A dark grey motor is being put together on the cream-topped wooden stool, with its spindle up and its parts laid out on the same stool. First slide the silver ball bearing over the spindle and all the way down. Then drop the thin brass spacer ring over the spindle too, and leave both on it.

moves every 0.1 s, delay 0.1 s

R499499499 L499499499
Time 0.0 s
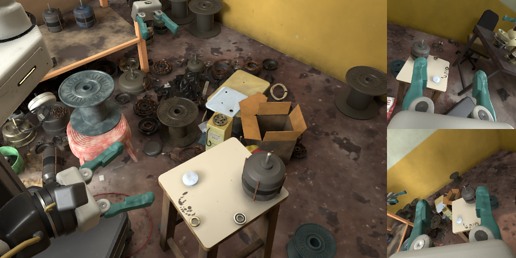C549 R481598315578517561556527421072e427519316 L482615430549526417418483446072e422532458

R499498501 L501502495501499501500
R499495503 L506508488503498502497
R500493505 L512517478506496504500
R501492506 L519525469508495506497
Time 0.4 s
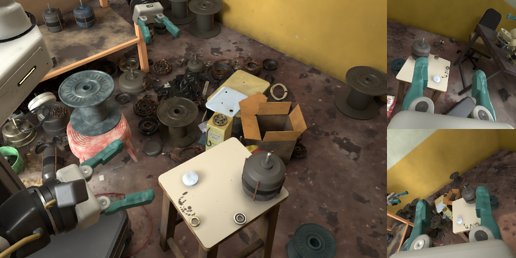C549 R481597316578517561556527421072e427518317 L484617428550529419419483444069e423532458

R501493506 L523530463510493507500
R500493506 L525532460511492508497
R500494504 L525534458512492509500
L525535457512492509500
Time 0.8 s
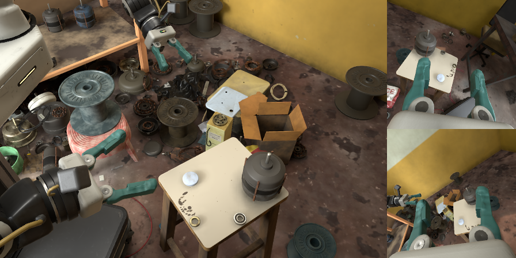C549 R482594319578517561556527421072e424516318 L493629413553544428426483435064e430535457

L522531462511493508500e519526501
L518525469509494507500e516524500
L513521474507495506500e536502472
L513520474507495506495e557483435
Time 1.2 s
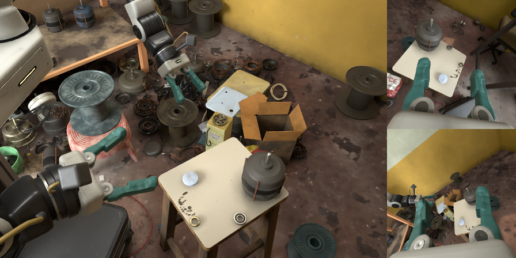C549 R482594319578517561556527421072e423515318 L502641400554558438433484427064e438544456

L520523470509494505500e562483412
L526528464510492505493e550498412
L527532460509491504500e539514417
L527532459508491502500e528521424
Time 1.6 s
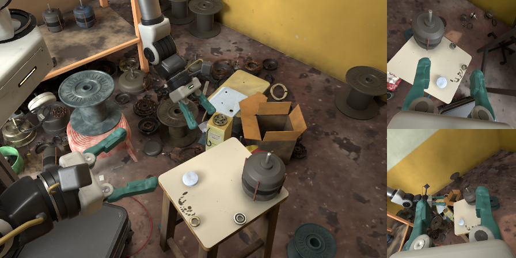C549 R482594319578517561556527421072e423515318 L510652387553568449440487421057e459541429

L527532458506491500497e519527426
L527533458506490500495e510531425
L527533458505490499500e502536425
L527533458505490499500e493540427
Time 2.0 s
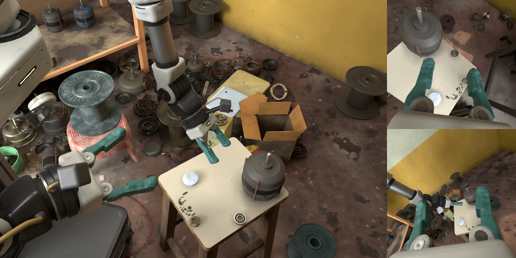C549 R482594319578517561556527421072e423515318 L521665371557572461450493414052e468551401

L525531460505491499500e486542435
L523528462505492499497e480544444
L518521470504493499500e481539459
L512515478503495499500e485531474
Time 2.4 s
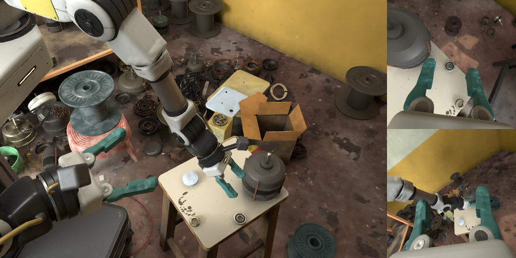C549 R482594319578517561556527421072e423515318 L531678356561574472460498408049e464567376

L506507489e491516488
R499499501 Le496508495
L500500501500499500500
L499499501
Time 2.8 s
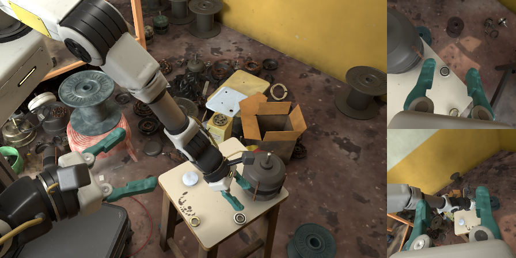C549 R482594319578517561556527421072e423515318 L533681351562574475463500407049e460575369

hold
hold
hold
R498498501 L499498501
hold
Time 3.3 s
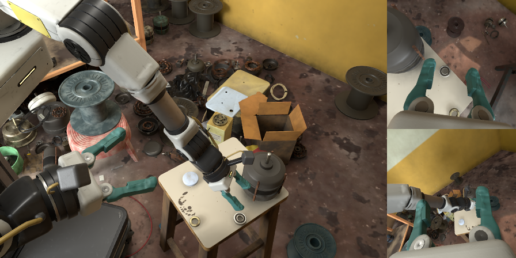C549 R482594319578517561556527421072e423515318 L533681352562574476463500407049e460575369

hold
L499499500
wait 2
L499500500
Re496501500 L499503501e500505500
R499498500e492503500 L499507501e500509500
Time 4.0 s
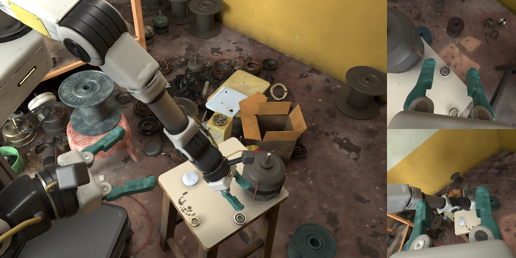C549 R482594319578517561556527421072e423514318 L533680352562574476463500407049e460575369

Re487504500 L499512500e501513501
Re484505500 L500515500e501517501
Re482507499 L500518500e500520501
Re480508499 L499519500e500521500
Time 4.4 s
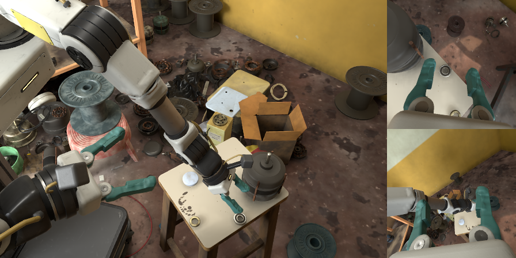C549 R482593319578517561556527421072e418516318 L533685352562574476463500407049e460580369

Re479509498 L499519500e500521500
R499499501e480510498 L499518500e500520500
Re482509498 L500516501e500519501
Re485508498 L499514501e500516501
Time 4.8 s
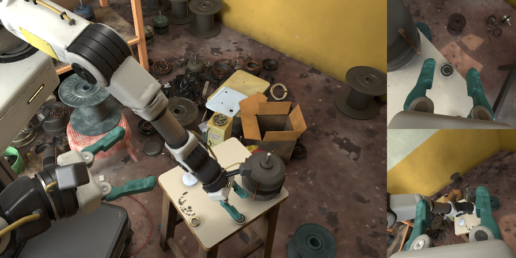C549 R482594319578517561556527421072e410519318 L533693352562574476463500407049e460588369

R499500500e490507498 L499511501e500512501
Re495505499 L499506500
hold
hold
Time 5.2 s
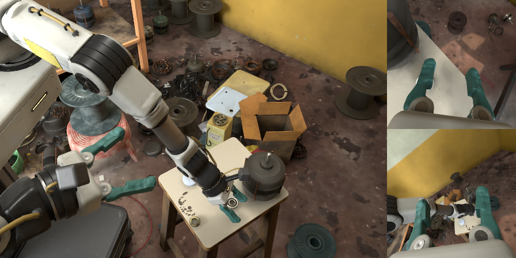C549 R482594319578517561556527421072e405521317 L533698352562574476463500407049e460592369

R499499501
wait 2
L498502508500495500500
L497506517500490500500e492507490
L495509525500486501500e490511487
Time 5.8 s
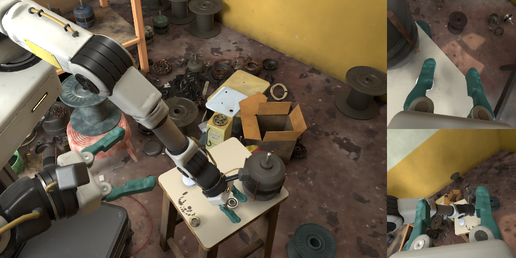C549 R482594319578517561556527421072e405521317 L533698352563574477465500406049e459592369

L495511526500484500500e490513489
L496514521500487500500e492517494
L497517514501491500500e494519499
L498516507e495519501
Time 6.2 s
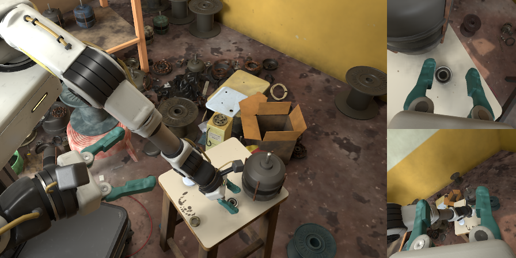C549 R482594319578517561556527421072e405521317 L531703362565575489483500401049e456597365

L499514503
L499508501
hold
hold
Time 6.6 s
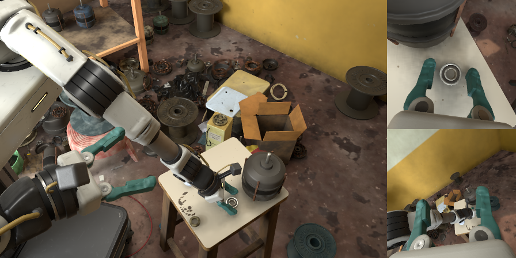C549 R482594319578517561556527421072e405521317 L531709363566575492487500401049e455603366

L499500500500500500460
L499499500500500500460
L499491500500500500460
L499479500
L500464500
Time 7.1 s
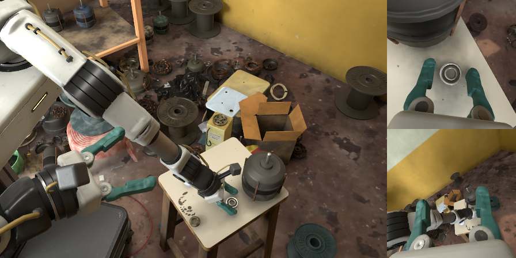C549 R482594319578517561556527421072e405521317 L531708363566575492487501401049e455603365

L500454500500501500466
L500446500
L501442500
L504441503500501500500e501444509
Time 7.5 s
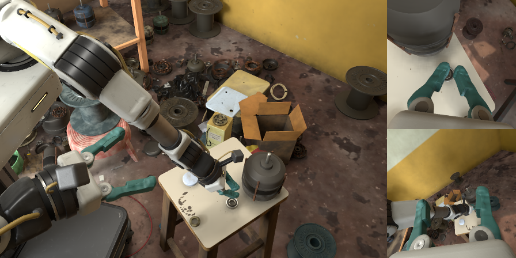C549 R482594319578517561556527422072e405521317 L531692363566575491486500401007e456586362

L510443506
L521451514500502500500
L532461520
L540477525
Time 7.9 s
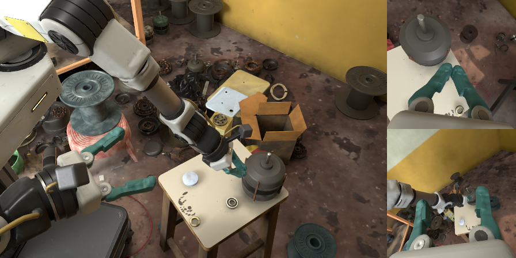C549 R482594319578517561556527422072e405521317 L534670365566575490484500401000e457566368

L541490526500501500500
L532499522
L523500517
L511501509
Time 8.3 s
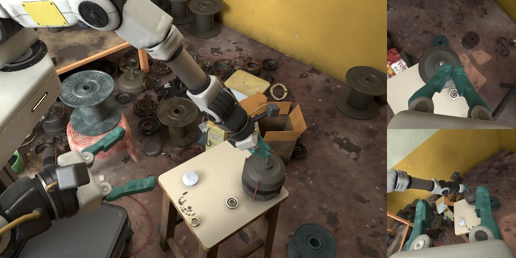C549 R482594319578517561556527421072e405521317 L550665375565575489483501401000e464567383

hold
hold
hold
hold
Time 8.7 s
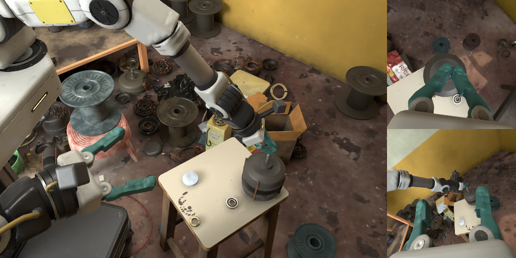C549 R482594319578517561556527421072e405521317 L553665377565575489483500401000e466569387

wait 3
L490499494500500500540
L480500488500500500540
L467503480500500500540
L459508477500499500540
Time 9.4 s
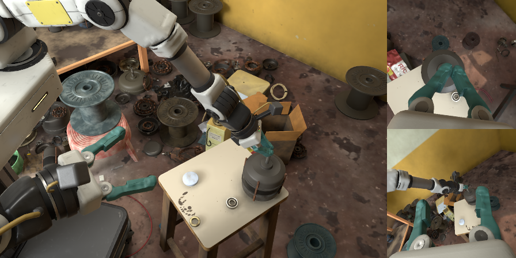C549 R482594319578517561556527421072e405521317 L549666375565575489483500402000e464567383

L458521477500498500532e481507458
L463534479500498500500e485522463
L473548485500498500500e491538472
L484555491500498500500
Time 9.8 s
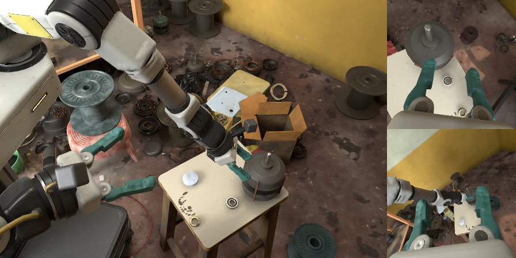C549 R482594319578517561556527421072e405521317 L534673366566575490484500401048e457569368

L492558496
L495556498500499500500
L498548498
L501539499
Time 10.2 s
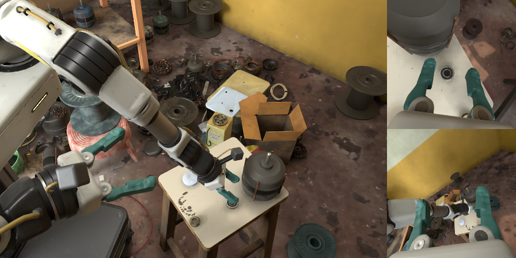C549 R482594319578517561556527421072e405521317 L530695364566575491486500401048e456589363

L501529500
L501519501
L500509501
hold
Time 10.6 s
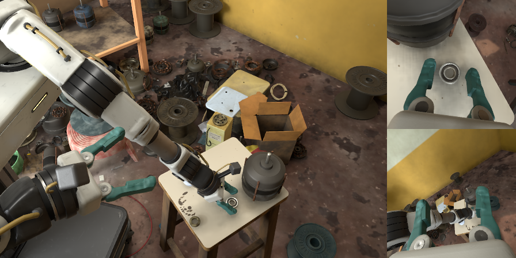C549 R482594319578517561556527421072e405521317 L531708363566575491487500401048e454603365

hold
L500500500500500500460
L500500500500500500460
L500500500500500500490
L499500500500500500460
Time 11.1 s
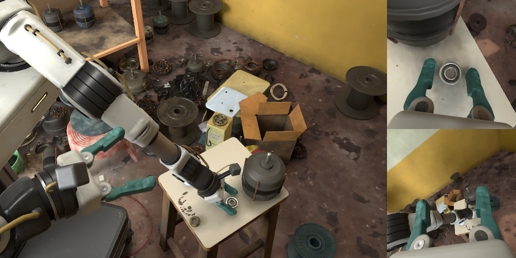C549 R482594319578517561556527421072e405521317 L531709363566575491487500401045e454604365

L500500500500500500490
L500500500500500500490
L500500501500500500462
hold
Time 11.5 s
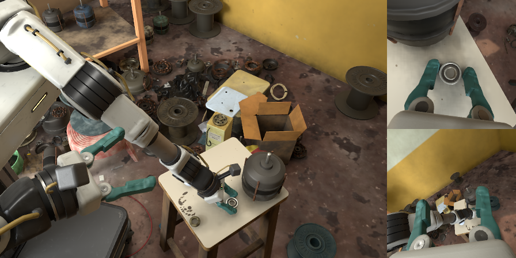C549 R482594319578517561556527421072e405522317 L531709363566575491487500401037e454604365

hold
hold
L499498501
L499491501
L500480500
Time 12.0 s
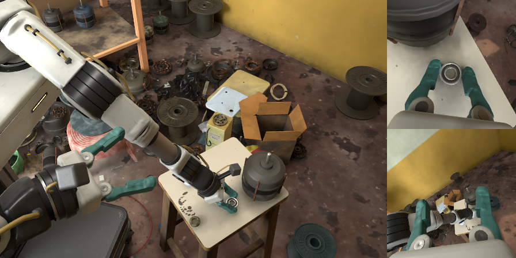C549 R482594319578517561556527421072e405522317 L531709363566575491487500401033e454604365

L500464500e506463495
L500452500e505451495
Re502499501 L500445500500501500500e504445499
L501442500e501443502
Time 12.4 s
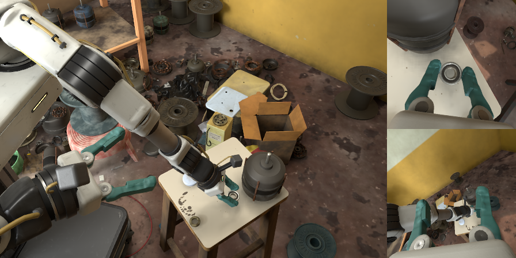C549 R482594319578517561556527422072e405521317 L531697363566575491487500401033e456591363

L504441503500501500500
L510442506500501500500
L521451513500502500500
L532462521
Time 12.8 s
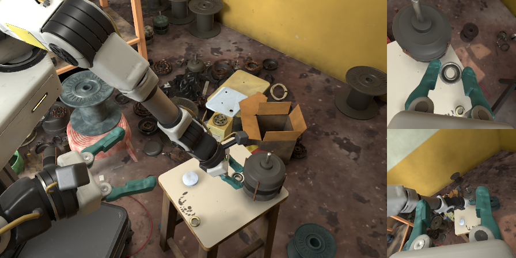C549 R482594319578517561556527422072e405522317 L532675364566575490485500401033e456570365

L540477526500501500500
L541489526500501500500
L533498522
L523500516
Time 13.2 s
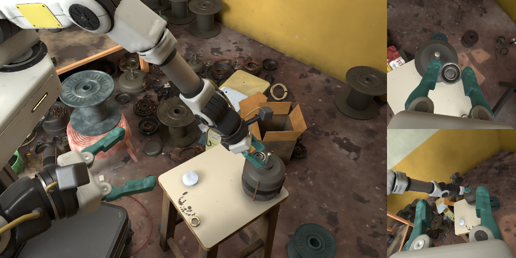C549 R482594319578517561556527421072e405522317 L546665372565575489483500401033e462565380

L511500509
hold
hold
hold
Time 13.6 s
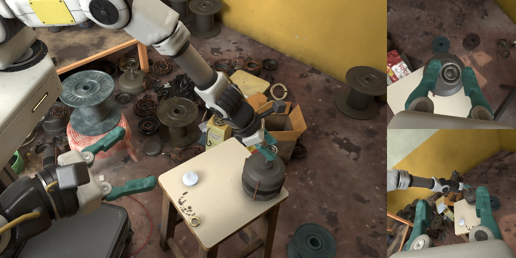C549 R482594319578517561556527421072e405521317 L553665377565575489483500401033e466568387

L499502500
L499505500500501500500
L499507500
L499506501
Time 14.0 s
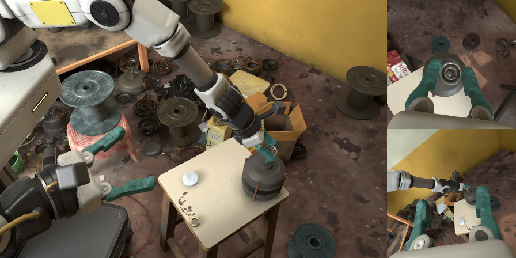C549 R482594319578517561556527421072e405522317 L552667377565575488482500402033e466569387

L499505501
L498504500
hold
L499502500
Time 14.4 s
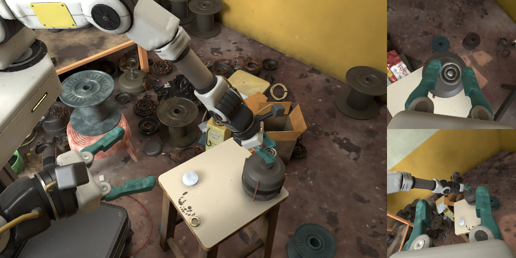C549 R482594319578517561556527421072e405521317 L552668377565575488482500402033e466571387

hold
hold
L499502500500500500510
L499502500500500500509
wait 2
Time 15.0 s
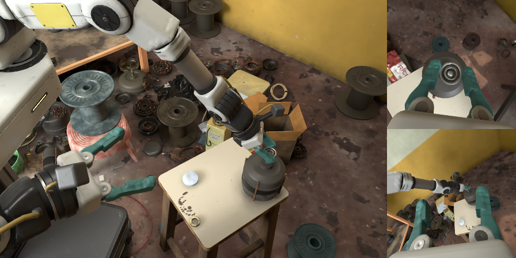C549 R482594319578517561556527421072e405522317 L552669377565575488482500402038e466571387

hold
hold
L499494500
L500488500
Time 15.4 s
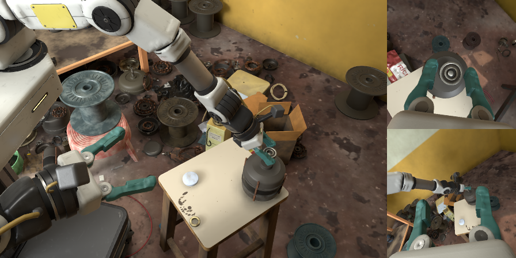C549 R482594319578517561556527421072e405521317 L552669377565575488482500402042e466572387

L500486500500500500473
hold
L499496501
hold
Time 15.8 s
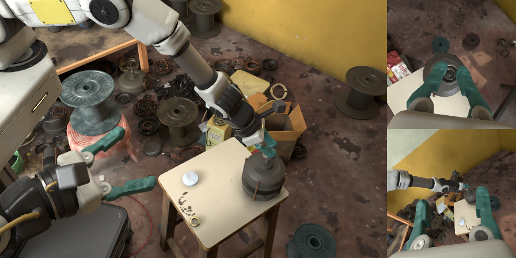C549 R482594319578517561556527421072e405521317 L553665377565575488482500402015e466568387

L500501500
L499505500
L499509500
L499512500
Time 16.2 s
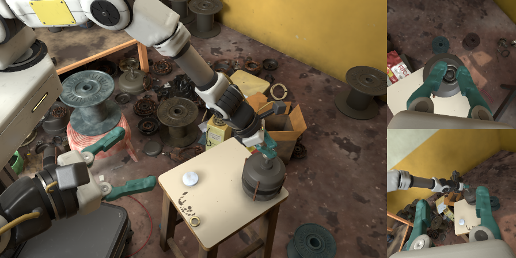C549 R482594319578517561556527421072e405522317 L553666377566575488482500402015e466569387

L498517500
L498519500
L499519500
L499519500
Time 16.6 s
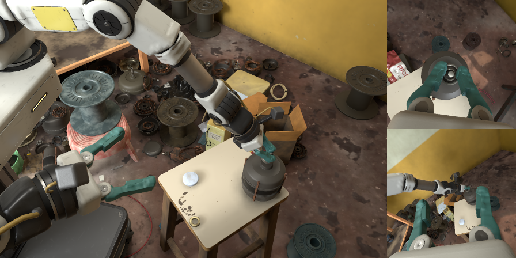C549 R482594319578517561556527421072e405522317 L553671377566575488482500402015e467573387

L498518500
L498518500
L498519500
L499518500
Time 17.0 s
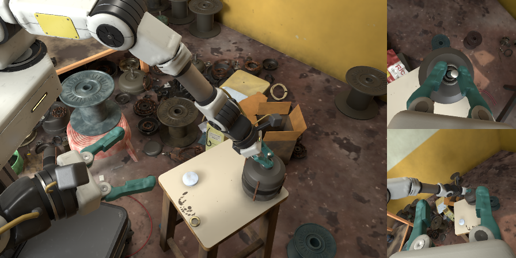C549 R482594319578517561556527421072e405522317 L553677377566574488482500402015e467579386

L498521500
hold
hold
hold
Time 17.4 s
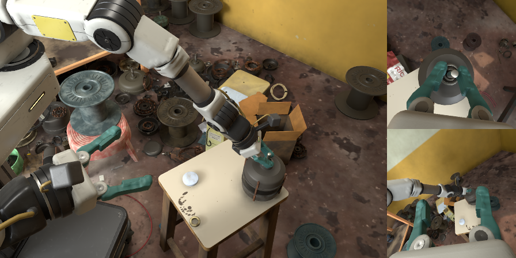C549 R481593319578517561556527421072e405522317 L553677377567573488482500402015e467581385

hold
L498511501
L498499500
L499479500
L496461498500500501504e496462506
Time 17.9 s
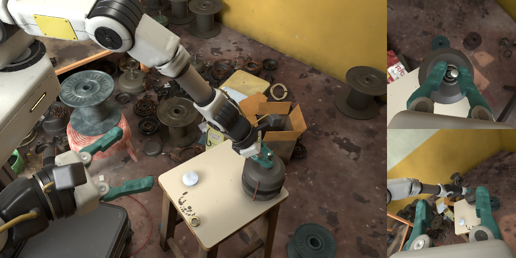C549 R482594319578517561556527421072e405522317 L553677377566574488482500402015e467579385

L478460489500503500500
L459474479500505501509
L447490473500507501500
L446498471500507501504
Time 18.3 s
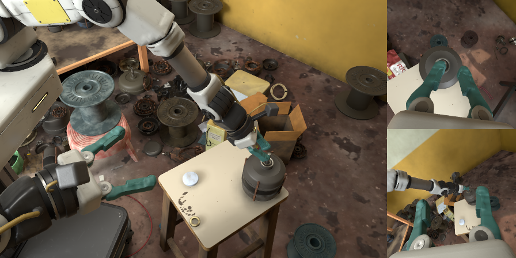C549 R482594319578517561556527421072e405521317 L545665373565575486479500402024e463564383

L444506471501508501500
L445512472501508500506
L448522474500508500500
L453532475500509501504
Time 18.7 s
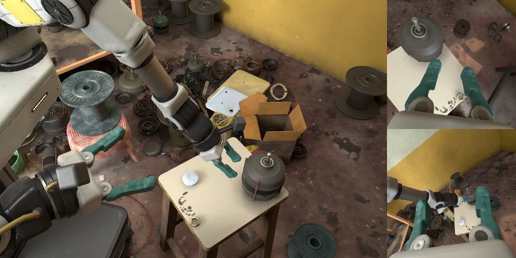C549 R482594319577517561556527422072e405521317 L525666362563575480469500405034e454558369

L460542479500509501500
L466548483500508501504
L472550486500507500500e489548474
L476547488500506500500e489548479
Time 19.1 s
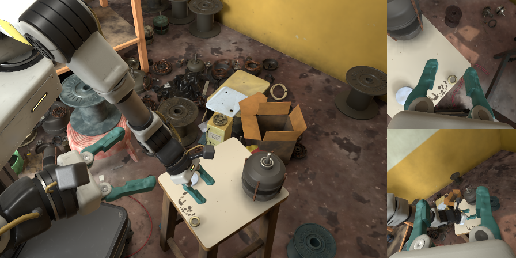C549 R482594319578517561556527421072e405521317 L509681354559576473459500409042e451569359

L483539492500505500500e493541488
L491528497
L497515499
hold
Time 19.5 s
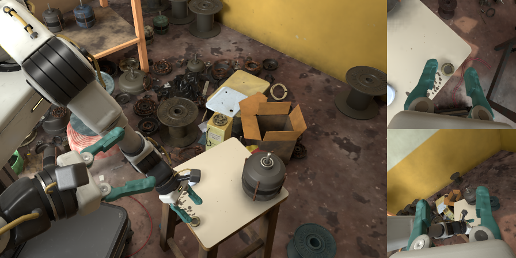C549 R482594319578517561556527421072e405521317 L502697350557576470453500412042e448584353

hold
hold
hold
L500499501
L501499501
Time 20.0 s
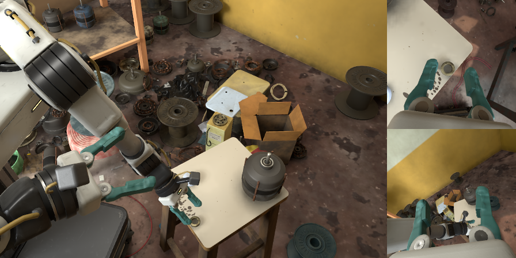C549 R482594319578517561556527421072e405521317 L502699350557576470453500412042e447586353

hold
hold
hold
L501506499
L503513498
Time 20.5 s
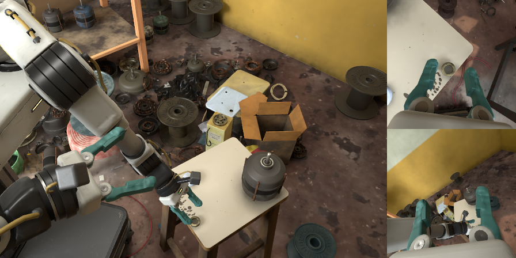C549 R482594319578517561556527421072e405521317 L502699350557576469453500412042e448586353

L505519498
L504519499
L502517500
L501513500
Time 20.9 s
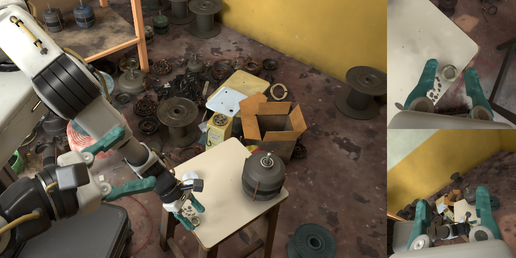C549 R482594319578517561556527421072e405521317 L504706349557576470453500412042e448592354

L500508500
hold
hold
L499500500500500500460
L499500500500500500460
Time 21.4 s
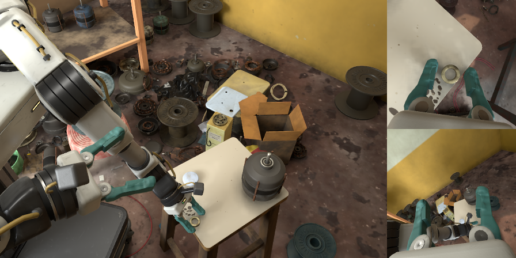C549 R482594319578517561556527421072e405521317 L504709349558576470453500412042e448596355

L499500500500500501460
hold
L499500500500500500466
hold
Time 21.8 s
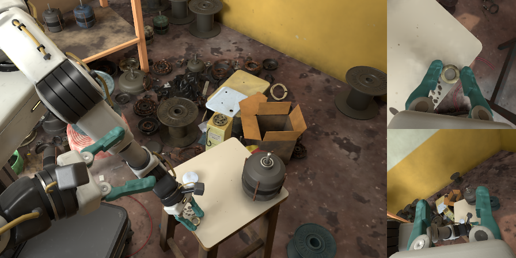C549 R482594319578517561556527421072e405521317 L504709349557576470453500412028e448596355

L500498500
L501491502
L505481504500499500500
L514469508500497500500
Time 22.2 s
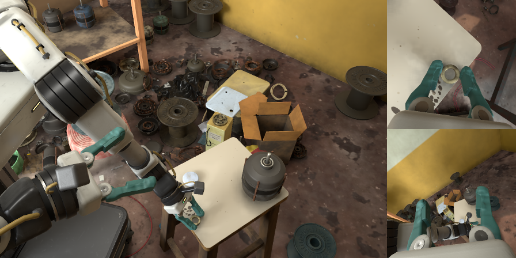C549 R482594319578517561556527421072e405521317 L505707349557576470453501412028e448595355

L522462513500495500500e513466509
L528456517500493500500
L531454518499493500500
L532453518500493500500
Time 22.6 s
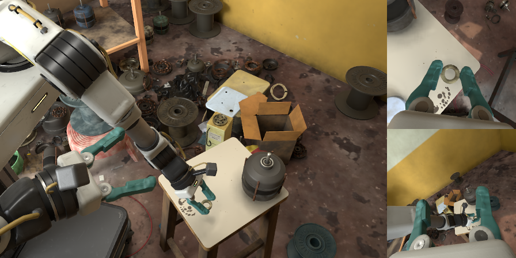C549 R482594319578517561556527422072e405522317 L514692354559576474459500409028e452583357

L533453519500493500500
L534455520500493500500
L537459522500493500500
L541466524500493500500
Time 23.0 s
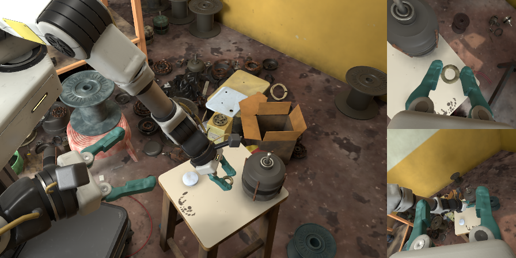C549 R482594319578517561556527422072e405522317 L527674362561576479468500405028e455569365

L544473526500492500500
L545482527500492499500
L542490525500493499500
L534496521500495500500
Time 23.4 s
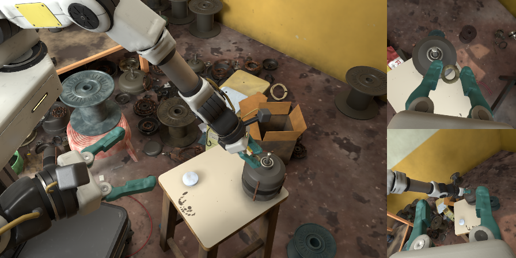C549 R482594319578517561556527421072e405522317 L544665372563576486478501402028e461564378

L523499515500497500500
L512500508
L503500502499499499500
hold
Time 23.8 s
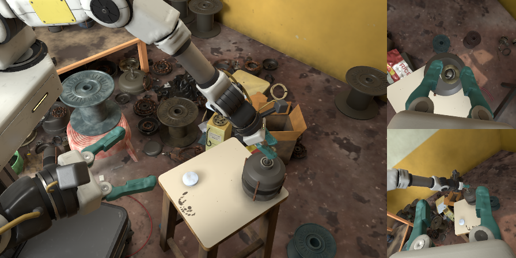C549 R482594319578517561556527421072e405522317 L553665377564576489482501402028e466568388

L498500498500500500500
hold
hold
hold
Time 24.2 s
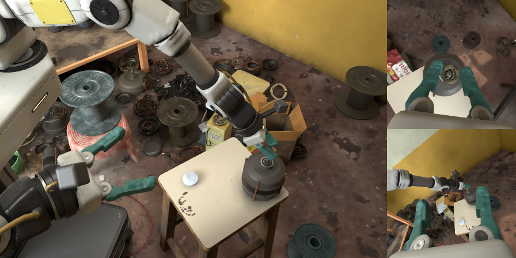C549 R482594319578517561556527421072e405522317 L553665377564576489482500402028e466569388

hold
hold
L498499500
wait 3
L499504500
L499509500
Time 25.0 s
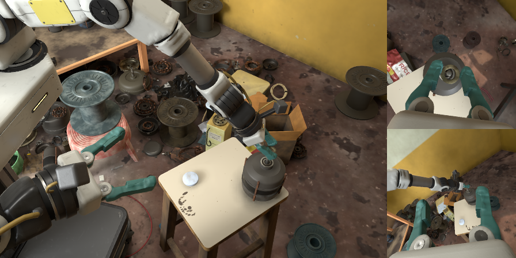C549 R482594319578517561556527421072e405522317 L553665377564576489482500402028e466569387

L499516500
L499519500
L499521500
L499518500
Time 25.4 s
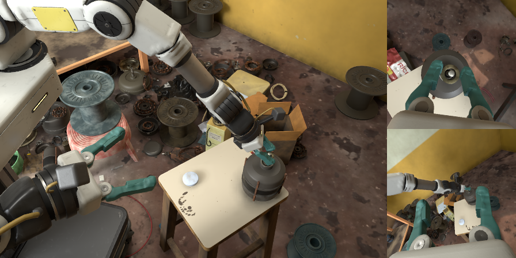C549 R482594319578517561556527421072e405522317 L552672377564576489482500402028e467574386

L499512500
hold
hold
L499500500500500500515
hold
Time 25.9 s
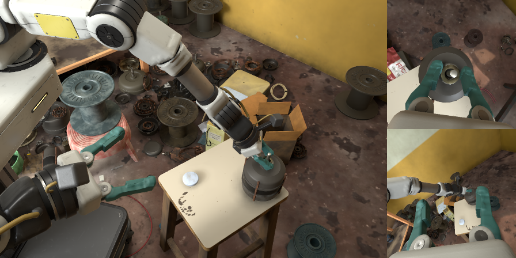C549 R482594319578517561556527421072e405522317 L553676377564576489482500402028e467578385

hold
hold
hold
hold
L499497500
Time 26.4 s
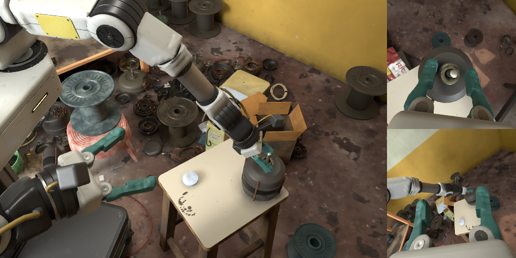C549 R482594319578517561556527421072e405522317 L553677377564576489482500402043e467579385

L497491501
L494483501
L489472502e495470498
L484465502e491462497
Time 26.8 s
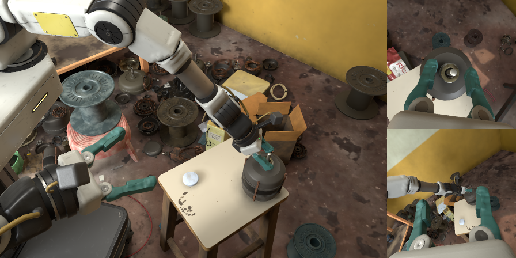C549 R482594319578517561556527421072e405522317 L552674377564576489482500402043e466575385

L480462503e488459497
L478465503e486462497
L481472503e488470499
L486481502
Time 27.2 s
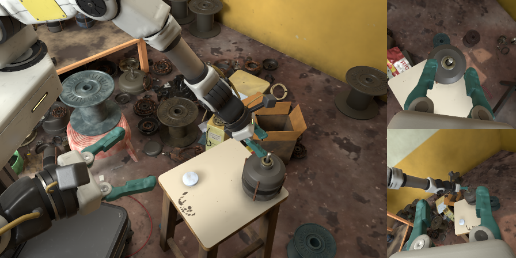C549 R482594319577517561556527422072e405521317 L545660378564576489482500402043e462560383

L493490501
hold
L499498500
hold
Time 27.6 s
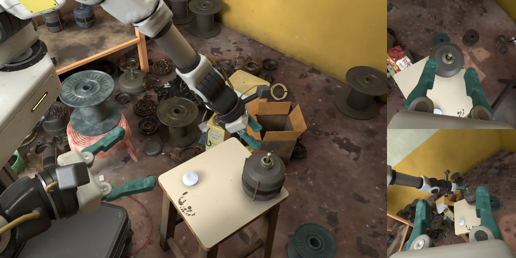C549 R482594319578517561556527421072e405521317 L542655379564576489482500402043e459555383

hold
hold
hold
hold
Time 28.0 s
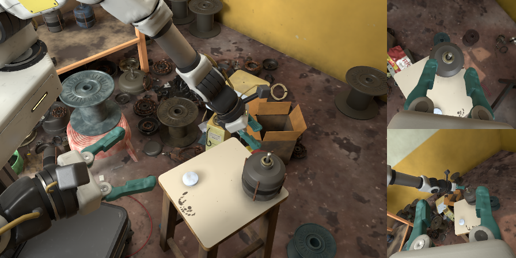C549 R482594319578517561556527421072e405521317 L541655379564576489482500402043e459554383

hold
hold
hold
hold
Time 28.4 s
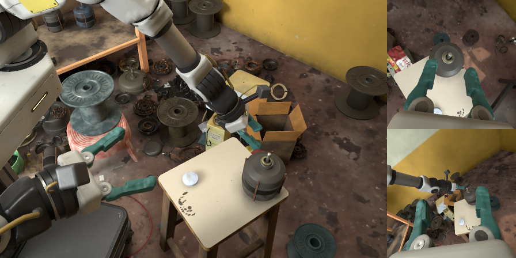C549 R482594319578517561556527421072e405521317 L541655379564576489482500402043e459554383

done
